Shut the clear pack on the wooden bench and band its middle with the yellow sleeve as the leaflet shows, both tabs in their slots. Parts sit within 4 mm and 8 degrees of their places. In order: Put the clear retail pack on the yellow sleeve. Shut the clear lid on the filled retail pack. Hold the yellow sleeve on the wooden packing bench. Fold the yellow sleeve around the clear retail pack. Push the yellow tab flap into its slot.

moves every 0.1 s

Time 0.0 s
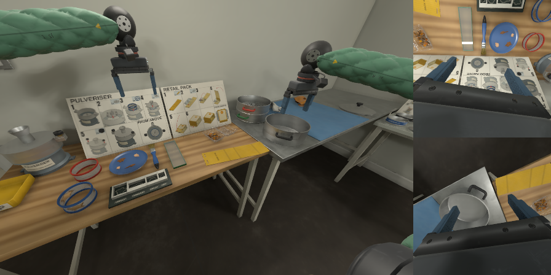C535 R600566393500600500403500476110e681536299 L435545388500600500403500476110e347509299

R499498499 L499499499
R496502498498504500500 L505502501500499499500
R490507498495510499500e492495515 L515508505501497497500
R485512498493515499500 L526516509502495496500
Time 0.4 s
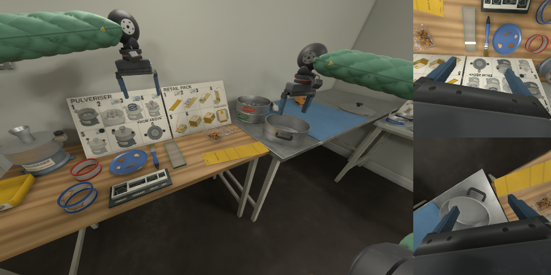C535 R597568393500600495401500485110e680535301 L439547390502600501404502473110e348509301

R482514499493516499500 L534522513502494495460
R482514498493517499500 L540526515502494494460e520513527
R482513497492517500460 L540527515502493494460e520513526
R482514497492517501460 L539527514503493494460e520515525
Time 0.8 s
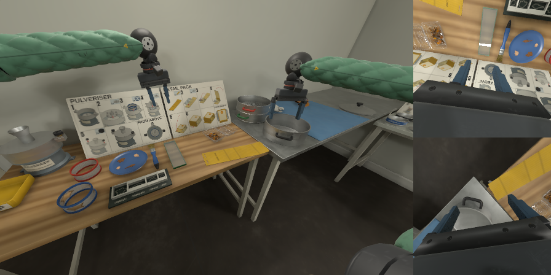C535 R590575392498599484400500509110e676532306 L455559396509599504407510464039e354513309

R481515497492517501460 L539529514503493494471e521518526
R481517498493518501460 L538530514503494494500e521519525
R481516498494518502460e492505516 L539531514503494494500e522519525
R481518497494517503472e494510514 L536532513503494495500
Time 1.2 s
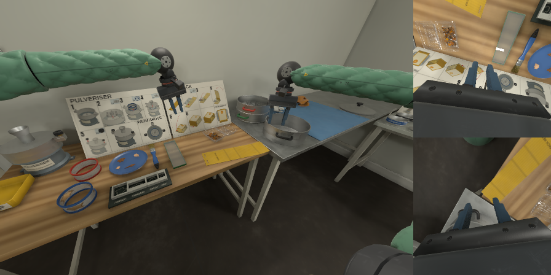C535 R583581392493597477405500531048e673530311 L469570401516598508411518457020e362519317

R481519497493517504500 L537533513503494495500
R481519498493517504500 L535534513503495495500
R480520498493517504500e495511512 L534535513503495495500
R480520497494517504500e496514511 L533535513503495495500
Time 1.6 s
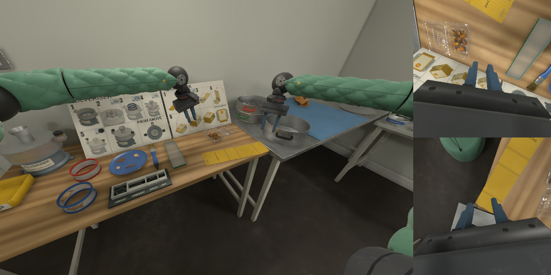C535 R575590391481594470415500553041e672534314 L484585407521597512416525451020e370527326

R481521497494517505500e496510509 L533534513503494495500
R481520497494517505500e497507507 L533533512504494495500
R481520498494518506500e497507506 L532533511504493495500
R481519498495517506500e499509504 L523530509503495496500
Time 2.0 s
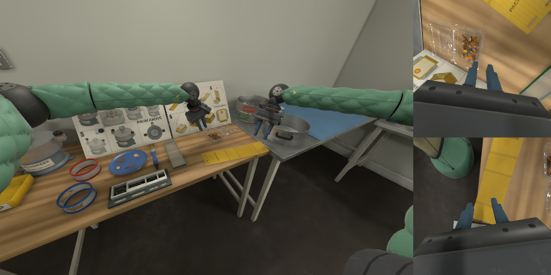C535 R567600391465588468433500575041e671538316 L499601413527594519424533445020e378534332

R481519498495518506500e500510503 L514529504502497498500
R482517498496517507500e500508502 L503519501
R483516498496517507500 L500509499
R484514498497517507500
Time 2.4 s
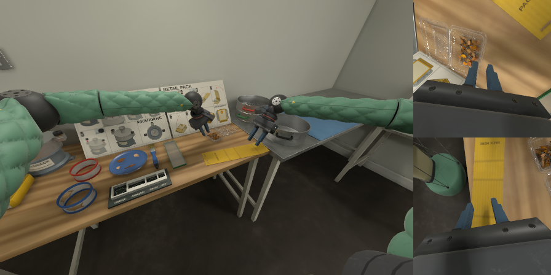C535 R559608390450582473453501588041e673542314 L501608414527594521425534444020e380539334

R485511498497517507500 L500497499
R489507498498513505500
hold
hold
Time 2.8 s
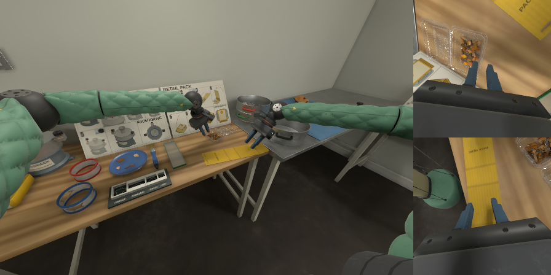C535 R556611390442579479467501594041e674545312 L501608414528594521425534444020e380539334

hold
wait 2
R499497497 L499497498
hold
L499497498
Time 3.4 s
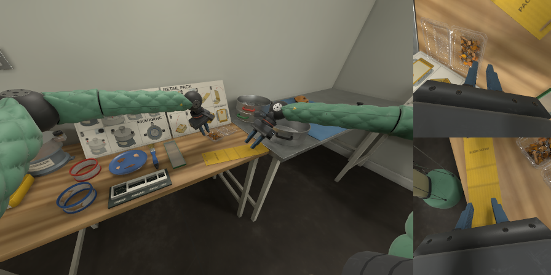C535 R556611390442579479466501594041e675545312 L501608414528594521425535444020e380539334

R500498499
hold
R499499499500501501500 L500499499
R497506499500504502500 L502504500500499499500
R495515499500506503500 L505510501500497499500
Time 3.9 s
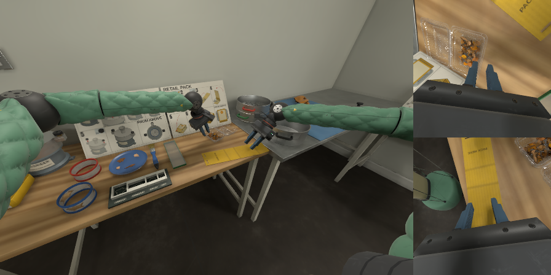C535 R555613390440578481470500595041e675546311 L502609414528594521425535443020e380539335

R496517500500505503500 L506514502
R498515500 L506514503
R499508499 L503513503
R498505498e498506505 L502510502500500500486
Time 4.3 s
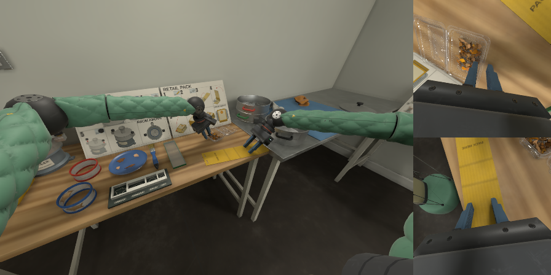C535 R554618390438576483473500596041e675548311 L504615416528594521426535442020e383543336

R495501498 L501505500
R491501496
R483501494
R479501493
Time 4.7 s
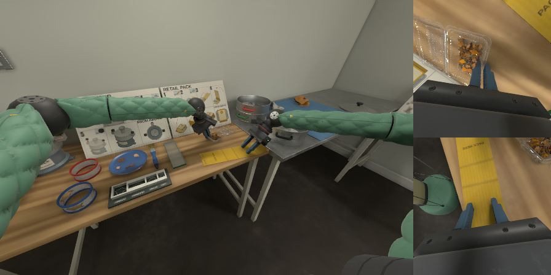C535 R550618389438576482473500596041e674549313 L504616416528594521426535442007e384544337

R480501494 L499500499500500500497
R485501494
R491498496
R496495498500501501500
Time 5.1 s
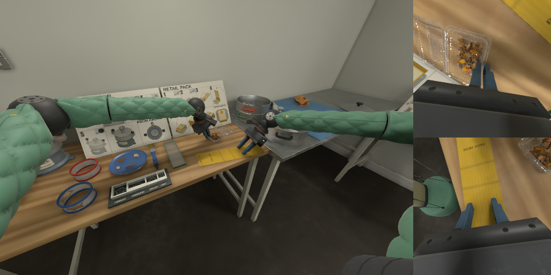C535 R546618388438576482473500596041e673548316 L505616416528594521426535442007e384544337

R503492500498501507500
R509490502497500513500
R508492502497500511500
hold
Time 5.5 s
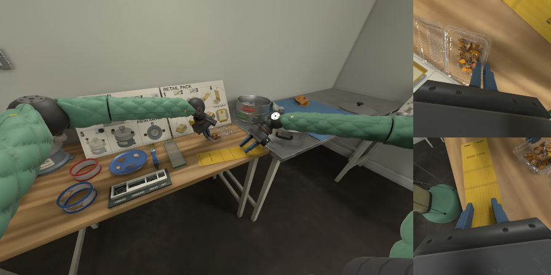C535 R548616388428567480473500596041e675551312 L504616416528594521426535442007e383544337

R499497499500500501500
hold
R500498499 L499499499
L498490497500500500500
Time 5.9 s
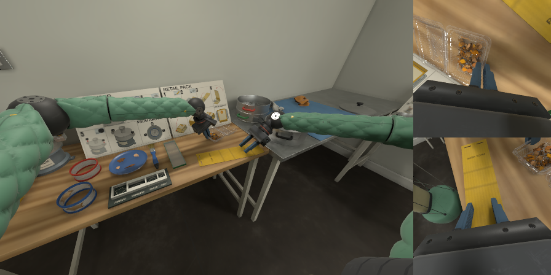C535 R548616388428567480473500596041e675551312 L504616416528594521426535442007e383544337

L496480494500501500500e500492499
L491472487500503500500
L486471478500506500500
L481477467500508500500
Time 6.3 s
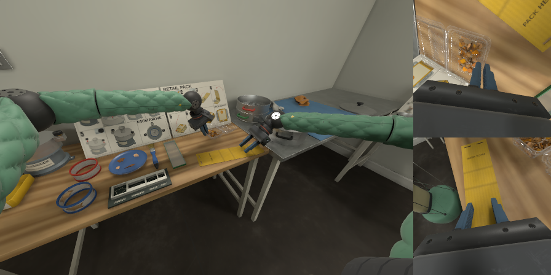C535 R548615388428567480473500596041e675551312 L500606409529594520423535447007e378538333

L480486459500509500500
L481495453500511500500
L485497450500513500500e474503484
L494498447500514500500e480502487
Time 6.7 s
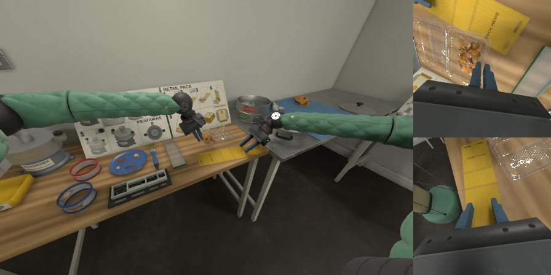C535 R548616388428567480473500596041e676551312 L494604391532594515416535460007e366537325

L503498448500514500500e488502492
L508501456499513500500
R498499499 L508503468499510500500
R488499496 L505504481500506500500
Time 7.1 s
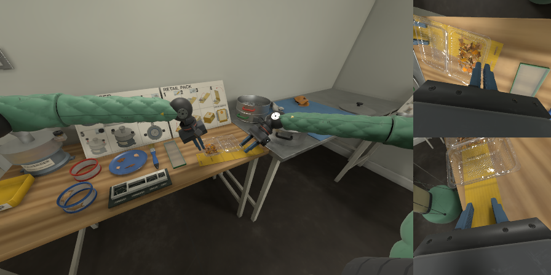C535 R548616389428567480473500596041e675551312 L496605375533594510410535474007e362538323

R476500494e489494518
R473500492e487493520
R478499493
R488498495
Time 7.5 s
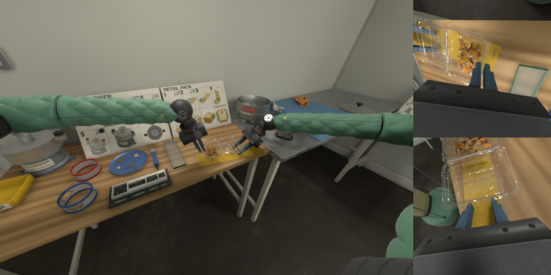C535 R538616386428567480473500596041e672549317 L497605374534594510410535475007e362538323

hold
R499498499
hold
hold
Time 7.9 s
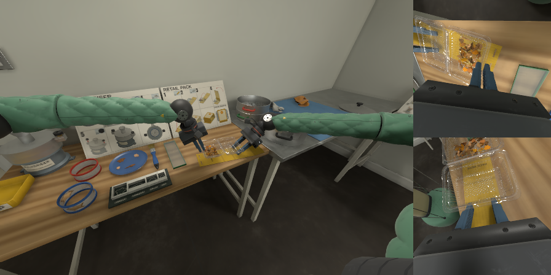C535 R538616386428567480473500596041e672549318 L497605374534594510410535475007e361538323

hold
R503499499 L502504499
R507499499 L504511499
R507499499 L503518499
R504497499 L501520499
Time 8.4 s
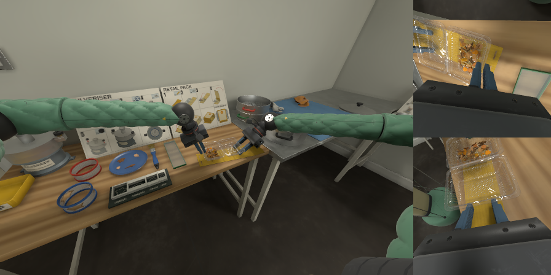C535 R540617386428567480473500596040e673550316 L498610374534594509410535475007e362541324

R501495499 L499518499
R499493499 L499512498
R496490498 L499506498
R493485497 L500502499
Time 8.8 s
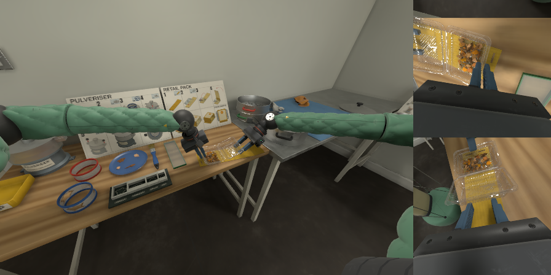C535 R540615386428567480473500596041e673550316 L498616374534594510410535475007e362544324

R490476496 L500500499500501500500
R487469496e495489507
R481468494500500499500
R475470492500500497500
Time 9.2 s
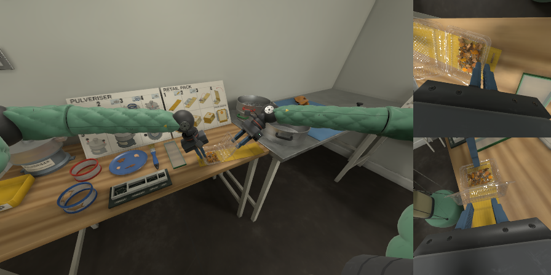C535 R536605385428567480473500596041e672546318 L498616374534594509410535475007e362545324

R471477491501500495500
R469483491503500492500
R468490490503500490500e476476527
R470495491503500489500e472473528 Le504501503
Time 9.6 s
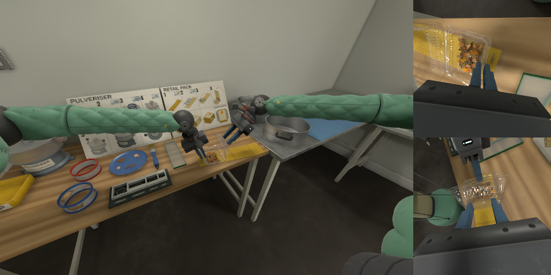C535 R523597381436575482473500596041e665538326 L498616374534594509410535475007e362545325

R474500491503500489500e473475526
R479502493503500491500e475481523 L500500499500500500513
R488502496502500494500
R495500498 L500500499
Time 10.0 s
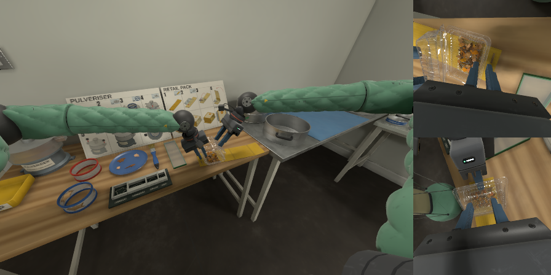C535 R515598379446583485473500596041e656529333 L498616374534593509410535475020e363544325

hold
L499497499
R498499498501500498500 L497493498
R495500498502500495500 L494488497502500501500
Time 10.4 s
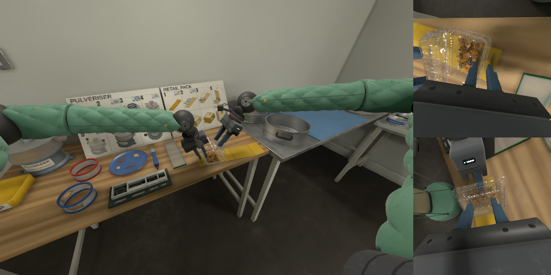C535 R514598379447583485473500596041e655529334 L498615374534594509410535475020e362543324

R491503497502500493500 L486483494507500504500
R489505495502500492500 L479483491511499508500
R488508495502500492500 L477488487512499512500
R487510495502500493500 L480496485513498514480
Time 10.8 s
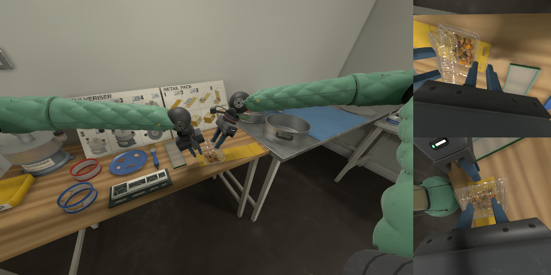C535 R510601378456589488473500596041e649523339 L491610371525595521407529479020e360535320

R488511496502500494500e476488517 L488502486513498515500
R490511497502500494500 L495506489514497515500
R493509498502500495500 L500507492514496515500e532481517
R496507498501500497500 L502507494515496514500e534483518
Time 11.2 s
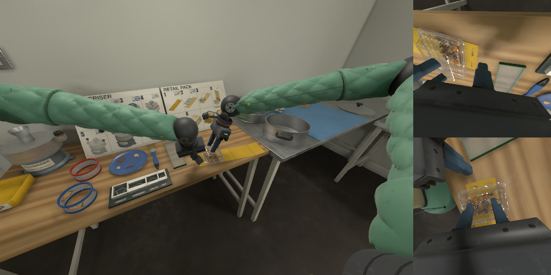C535 R506606377463592490473500596041e642519344 L488612367504591540403514479000e367525323

R498503498 L504505496516496513500
R500501498 L505505497516496511500
L505504499517496510500
R499501499500500499500 L504504500516497509500
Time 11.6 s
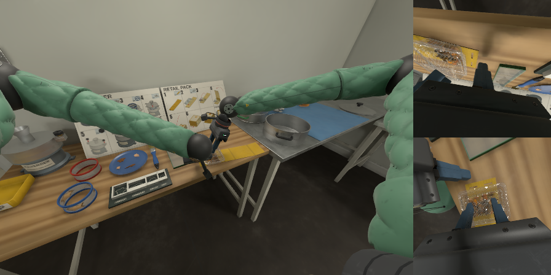C535 R506606377464593490473500596041e640518345 L489615366487579560403503475000e382520331

L502502500511498506500
hold
hold
hold
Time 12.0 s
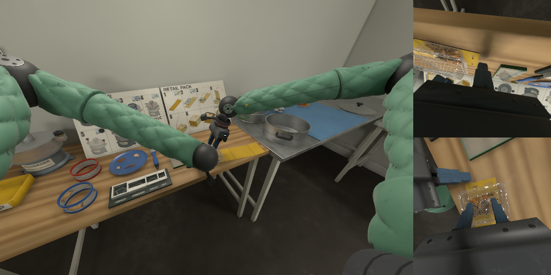C535 R506606377465593490473500596041e639518345 L490616367482572567404500474000e387520333

hold
hold
hold
hold
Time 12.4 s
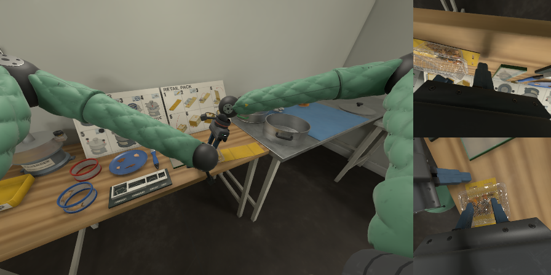C535 R506606377465593490473500596041e640518345 L490616367482572567404500474000e388520333

hold
hold
hold
R499495498
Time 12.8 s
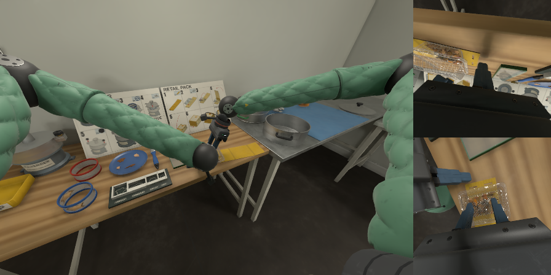C535 R506606377465593490473500596041e640518345 L490616367482572567404500474000e388520333

R500489498501500499500 L500499499
R508485501501500498500 L505501500501500500500
R518484504501500497500 L509503501502500500500
R532486508501500496500e517501486 L511505501
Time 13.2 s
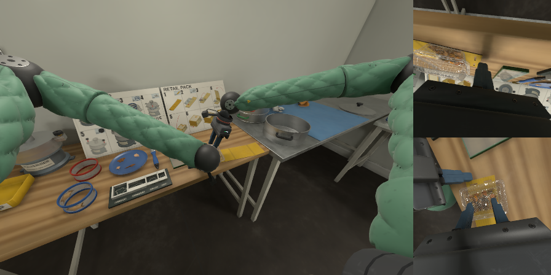C535 R509602377467594491473500596041e643517342 L492617367482571568404501474000e390521334

R542488511501500495500e524512483 L509505501
R547493513501500495500e529523482 L504505500
R550499513502500495500 L501505500
R549502512502500495500
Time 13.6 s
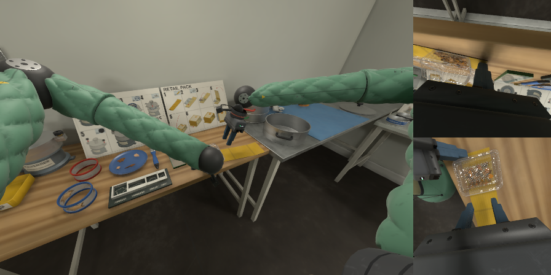C535 R528599383473596493473500596041e654523333 L494618368482571568404501474000e392522336

R550504513501500495500
R548504513501500495500
R550505514501500495500e521526482 L499503499
R549506513501500496500e520524481
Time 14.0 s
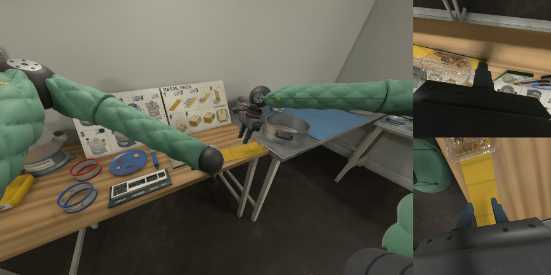C535 R548601389479598494473500596041e665532324 L494618368482571568404501474000e392522336

R549509513501500496500e518519481
R546511513502500495500e514514484
R542514511502500495500e511513487
R539519510e510514488
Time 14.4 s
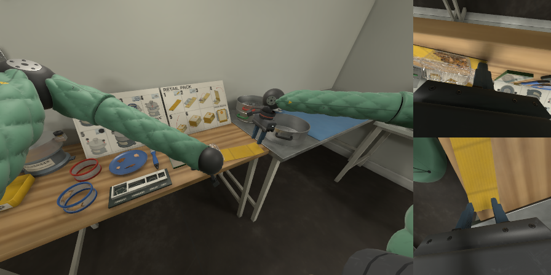C535 R568607394485599496473500596041e672539315 L494619368482570569404501474000e392522337

R533522508500500498500
R525523506
R515519504e502513499
R506510501e501512501
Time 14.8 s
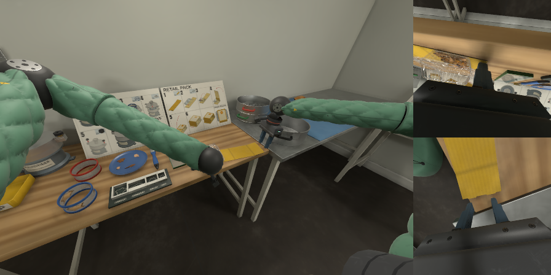C535 R578616397486599496473500596041e675544311 L494618368482570569404501474000e392522336

R502503499e499506503
hold
hold
hold
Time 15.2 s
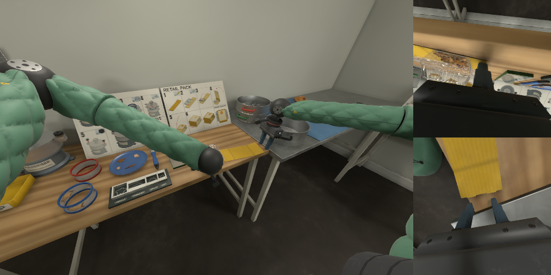C535 R579618397486599496473500596041e675546311 L494619368482570569404501474000e392523337

hold
hold
R498498500
hold
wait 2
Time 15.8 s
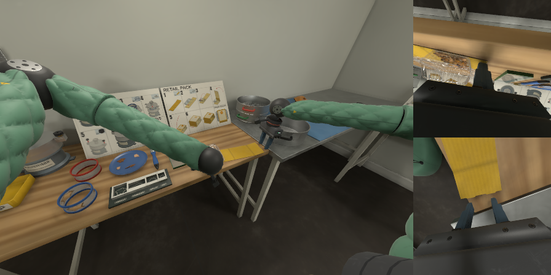C535 R579618397486599496473500596041e675546311 L494619368482570569404501474000e392523337

R496503498
R493507497501500500500
R492505496
R493500497500500501500
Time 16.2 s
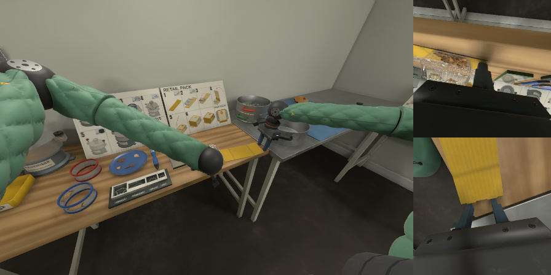C535 R577620396486599497473500596041e675546312 L494619368482570569404501474000e392523337

R495494498498500508500
R494489497496500515500
R492485496495500519500
R490480496494500520500
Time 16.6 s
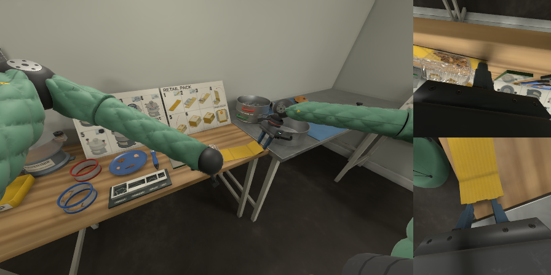C535 R575617396470595492473500596041e677549309 L494619368481570569404500473000e392523337

R487469496494501521500
R484460495494501521500
R480456494494500521500
R478460493494500520500e499498501
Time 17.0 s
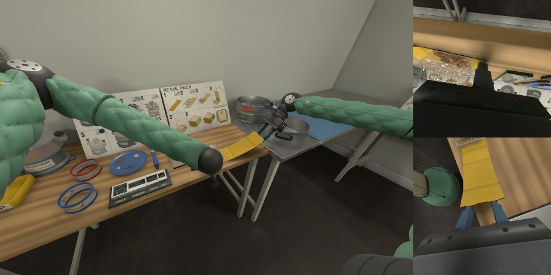C535 R568601394441579484474500596041e679551305 L494619368482570569404501474000e392523337

R475471492495500520500e498499503
R474485492496500517500e498501504
R479503493499500505500e494499511
R486514495502500491500
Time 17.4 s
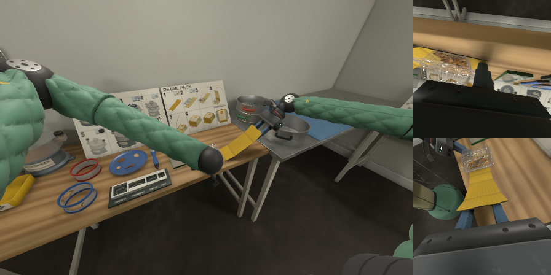C535 R559596392429568481474500597041e679550305 L494619368482570569404501474000e392522337

R489517496505500484500
R489515496505500485500
R483501494501500497500
R477489493497500511500
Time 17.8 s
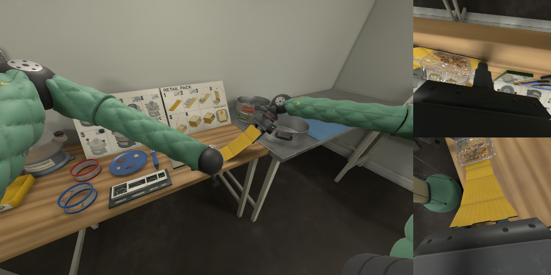C535 R554602390441579484474500596041e676548310 L494619368482571569404501474000e392523337

R473484492495500519500
R473489491495500519500
R471498490496500514500e494501510
R470506491498500507500
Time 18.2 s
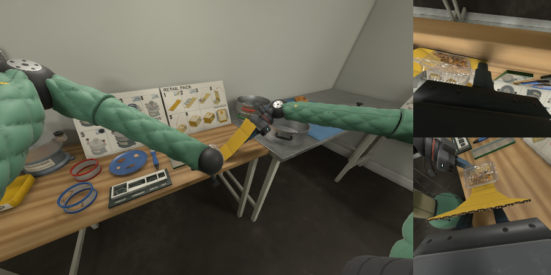C535 R542599387424561479474500596041e675549312 L494618368482570569404501474000e392522337

R468508491500500499500
R468506490502500491500
R468501489504500487500
R467497489505500486500
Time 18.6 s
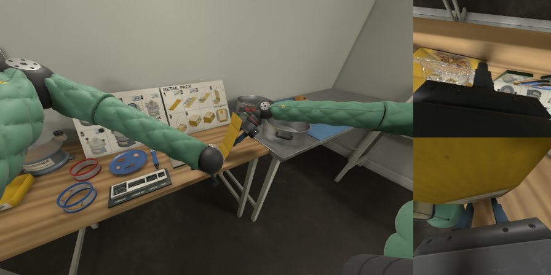C535 R530601384430569481473500596041e669544321 L494618368482571569404501474000e392522336

R468498491504500486500e473474531
R469501491504500485500e469471533
R477504493504501485500e471474528
R486506495505501486500e475478522
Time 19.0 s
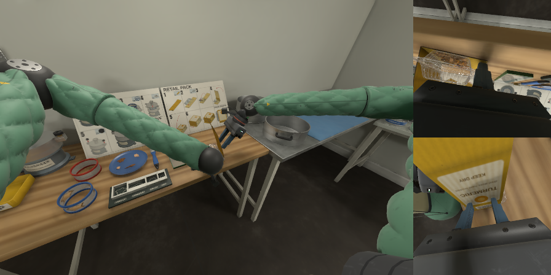C535 R518602380448584486474500597040e659533332 L494618368482570569404501474000e393522336

R493507497504500486500e477480519
R495505497504500486500e474479519
R496505498504500484500
R497503498505500483500
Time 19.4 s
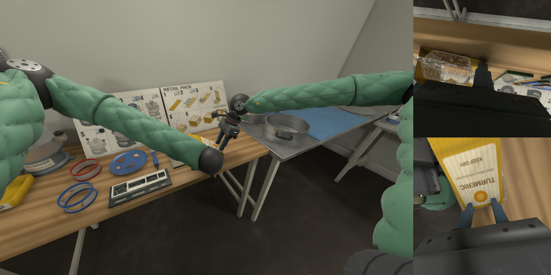C535 R516605380466594491474500597041e650524338 L494618368482570569403501474000e392522336

R499503499505500483500
R500503499505500484500e471485518
R500503499503500488500e481498515 L499499499
R501503499502500493500 L499493496
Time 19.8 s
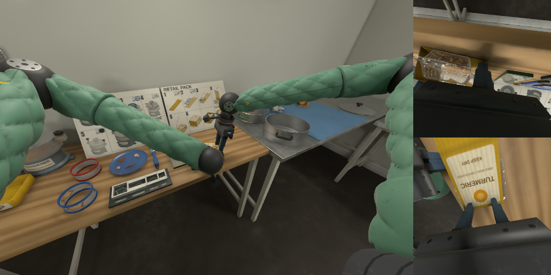C535 R516606380485599496474500597040e640517344 L494618368482571568403501474000e393522336

R502503499e496508506 L501484486497500500500
L502475476494500498500
L498470473490501496500
R500503499 L492469478488502494500
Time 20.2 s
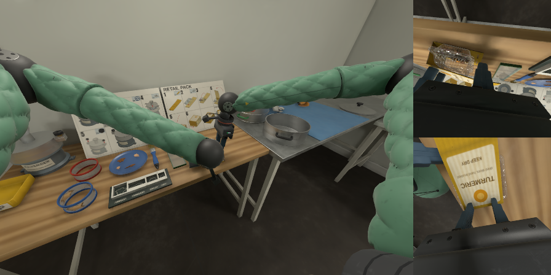C535 R517606380486599497474500597040e640518345 L494609359485578561403501475000e388517333

L486468488487503491500
L483470499488504490500
L482479510490504491500
L485489516493503493500
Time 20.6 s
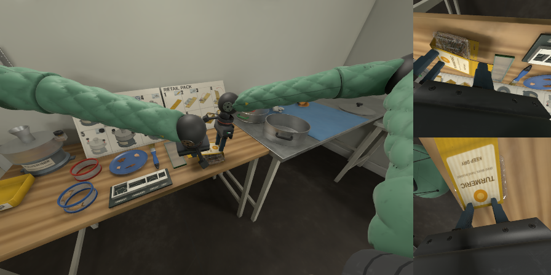C535 R517606380487599497474500597040e640518345 L488599360498587549403510479000e371516323

L491496513496501496500
hold
L500498500500500500500
hold
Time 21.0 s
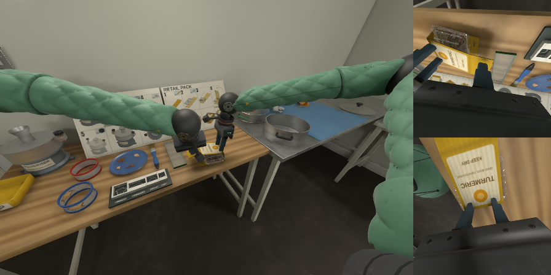C535 R517606380486599497474500597040e640518345 L487598362500589547403511479000e366518320

L499499499
hold
hold
hold
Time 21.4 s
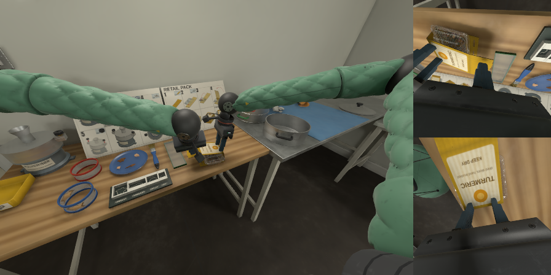C535 R517606380487599497474500597040e640518345 L487599362500588547403511479000e366518320

hold
hold
hold
hold
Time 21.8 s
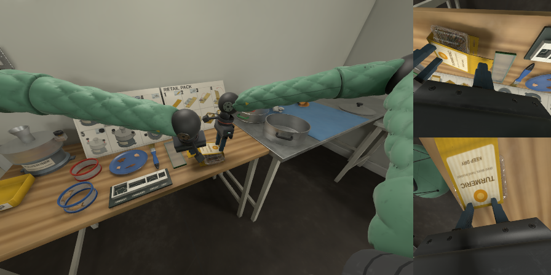C535 R517606380487599497474500597040e640518345 L487599362500588547403511479000e366518320

hold
hold
hold
hold
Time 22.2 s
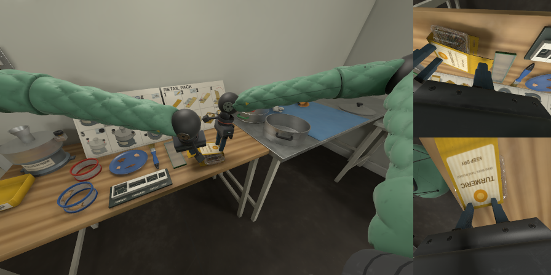C535 R517606380487599497474500597041e640518345 L487599362500588547403511479000e366518320

hold
hold
hold
hold
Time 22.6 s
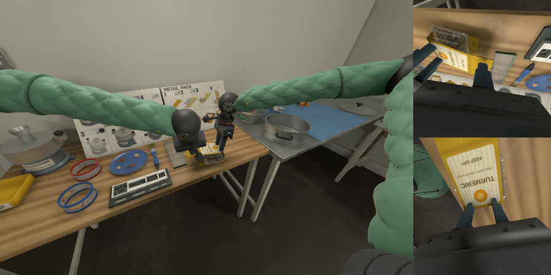C535 R517606380487599497474500597041e640518345 L487599362500588547403511479000e366518320

hold
hold
hold
hold
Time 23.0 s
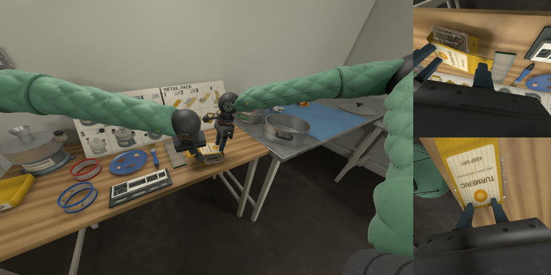C535 R517606380487599497474500597041e640518345 L487599362500588547403511479000e366518320

hold
hold
hold
hold
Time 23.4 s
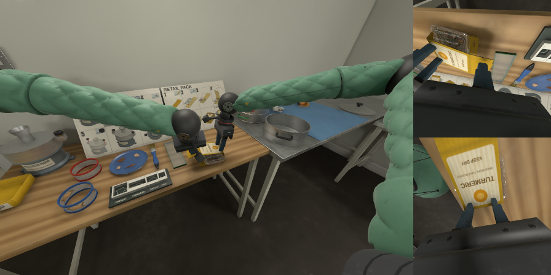C535 R517606380487599497474500597041e640518345 L487599362500588547403511479000e366518320

hold
hold
hold
hold
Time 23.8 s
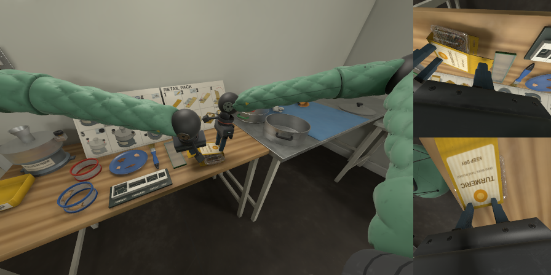C535 R517606380487599497474500597041e640518345 L487599362500588547403511479000e366518320

hold
hold
hold
hold
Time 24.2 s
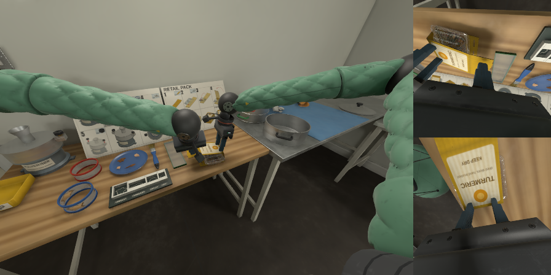C535 R517606380487599497474500597041e640518345 L487599362500588547403511479000e366518320

hold
hold
hold
hold
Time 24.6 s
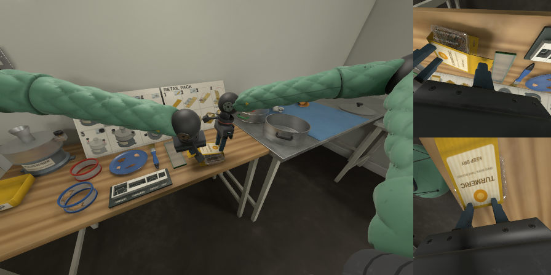C535 R517606380487599497474500597041e640518345 L487599362500588547403511479000e366518320

hold
hold
hold
hold
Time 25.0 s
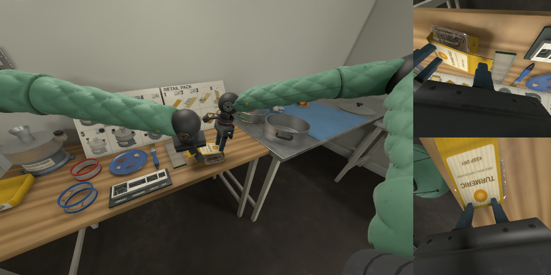C535 R517606380487599497474500597041e640518345 L487599362500588547403511479000e366518320

hold
R502503500 L490504508499501497500e487510494
R504502500 L482511516498503494500e475520488
R505503500 L484520514499504493500e474528490
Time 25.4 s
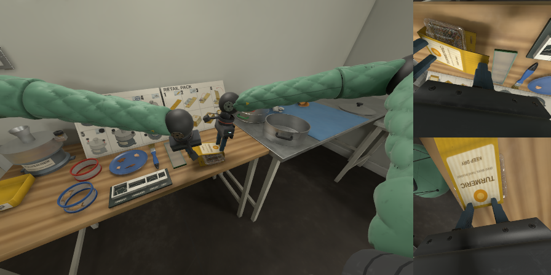C535 R518606380487599497474500597041e641518345 L482602367506589545403516481000e361521318

R504503500 L493527505501503493500e482531496
L501527500502503494500
L503525499502503494500
R501503499 L502522499502503493500
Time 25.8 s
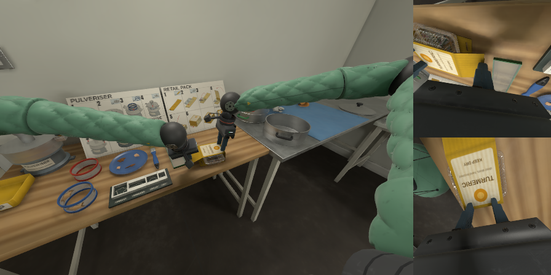C535 R519606381486599497474500597041e642519344 L483613368515587546404525486000e356531317

L500522499502503493500
L503515501502503494500
L509507502501503495500
L516501504501502496500
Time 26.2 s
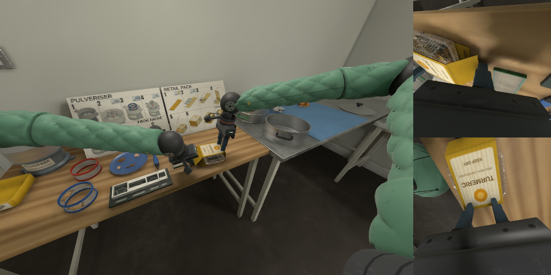C535 R519606381487599497474500597041e642519344 L485618368524585547406532490000e353540316

L520499505
L517498504
L511498502e511501509
L505498500e504499504
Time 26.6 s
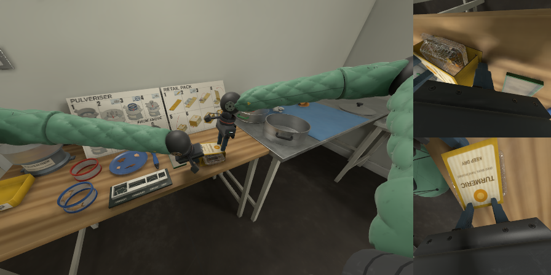C535 R519606381487599497474500597041e642519344 L491618370525584547406533490000e357542320

hold
hold
hold
hold
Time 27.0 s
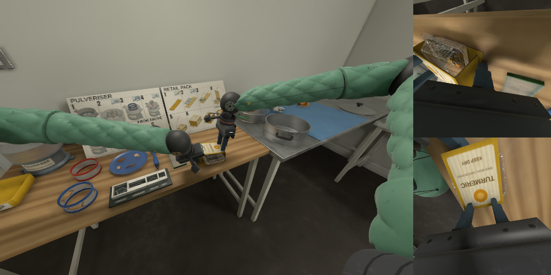C535 R519606381487599497474500597041e642518344 L491618370525584547406534491000e358541320

hold
hold
hold
hold
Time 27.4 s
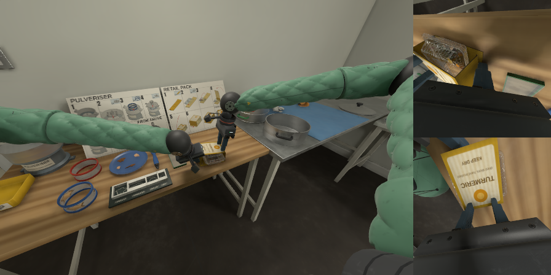C535 R519606381487599497474500597041e642518344 L491618370525584548406534491000e358541320

hold
hold
hold
hold
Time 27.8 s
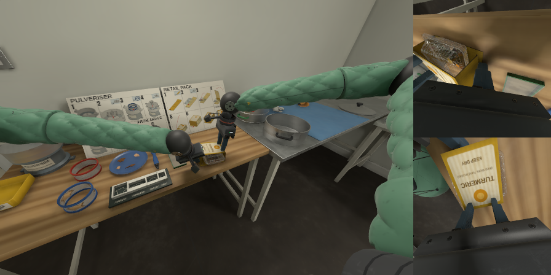C535 R519606381487599497474500597041e642518344 L491618370525584547406534491000e358541320

hold
hold
hold
hold
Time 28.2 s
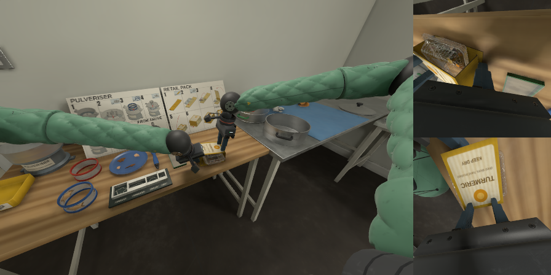C535 R519606381487599497474500597041e642518344 L491618370525584547406534491000e358541320

hold
R500503499501500497500 L501498500
R500504499502500493500 L501497500
R499504499502500491500 L501496500
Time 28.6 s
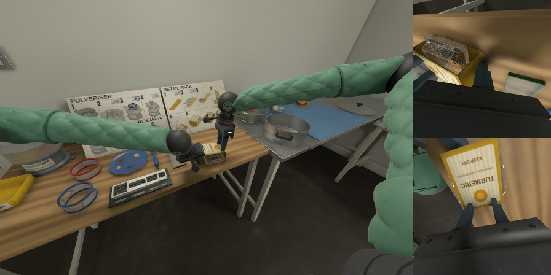C535 R519606381493600498474500597041e639517345 L492618370525584547406533491000e358540321

R499504499503500491500 L501495499
R500504499502500494500 L502496499
L503497500
L503498500
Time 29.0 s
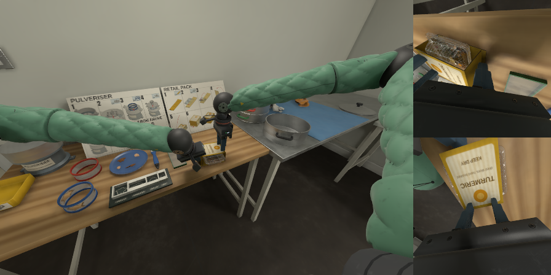C535 R519606381500600500474500597041e635514347 L493617371525584547406533491000e359540321

L503499500
L503500500
L503500500
hold
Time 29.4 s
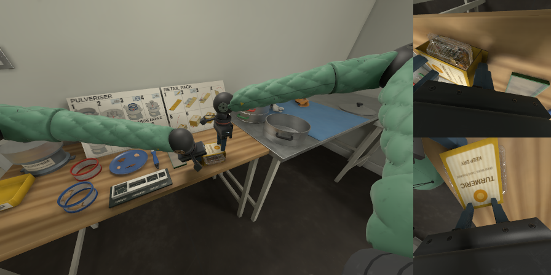C535 R519606381500600500474500597041e635514347 L494617371525584547406533490000e360540322

hold
R499503499 L496496498
R499501499 L489491496
R499495498 L482479491
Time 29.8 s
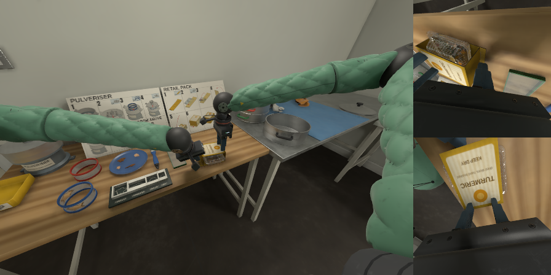C535 R519606380500600500474500597041e635513347 L491615370525584547406533491000e358539320

R500486498 L479469486500500499540
R505469497e505490493 L480459481500500499540e480476475
R510456495e510486486 L484455477500500500540
R516451492e516489482 L490456476500500500540
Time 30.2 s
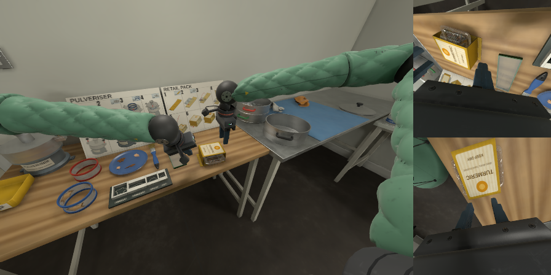C535 R522593379500600501474499597041e639510342 L484598362526584548406534491000e350529310

R519455489e518495482 L495463478500500500540
R516466490e514496486 L497472484500500500540
R510479492 L498483490500500500540
R505490495 L498492495500500500537
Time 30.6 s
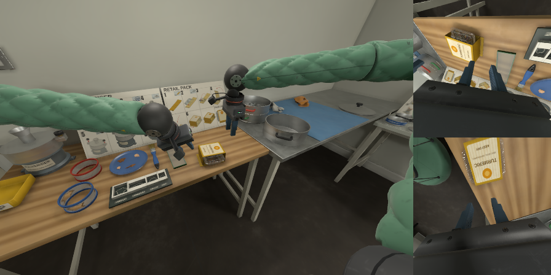C535 R528581376500600500474499597041e646508335 L482589357526584548407534491045e347522306

R501496497
hold
hold
hold
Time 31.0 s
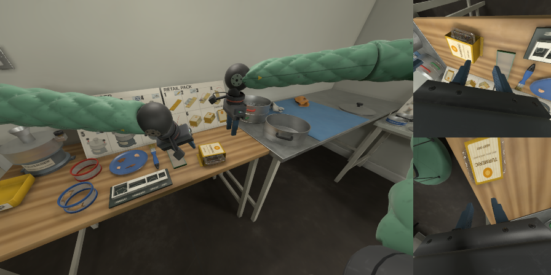C535 R528581376500600500474500597041e646508335 L483589356526584548406534491050e347522305

hold
hold
hold
hold
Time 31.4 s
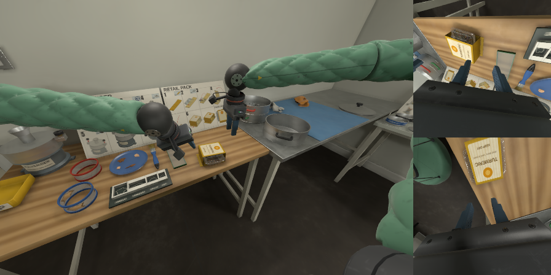C535 R528581376500600500474500597041e646508335 L483589356526584548406534491050e347522305

hold
hold
hold
hold
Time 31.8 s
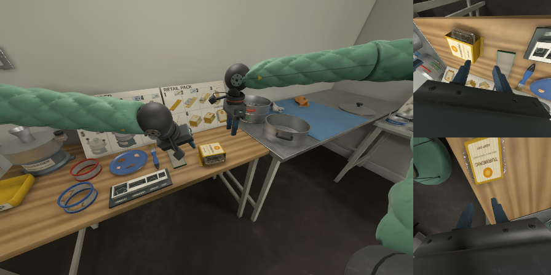C535 R528581376500600500474500597041e646508335 L483589356526584548406534491050e347522305

done
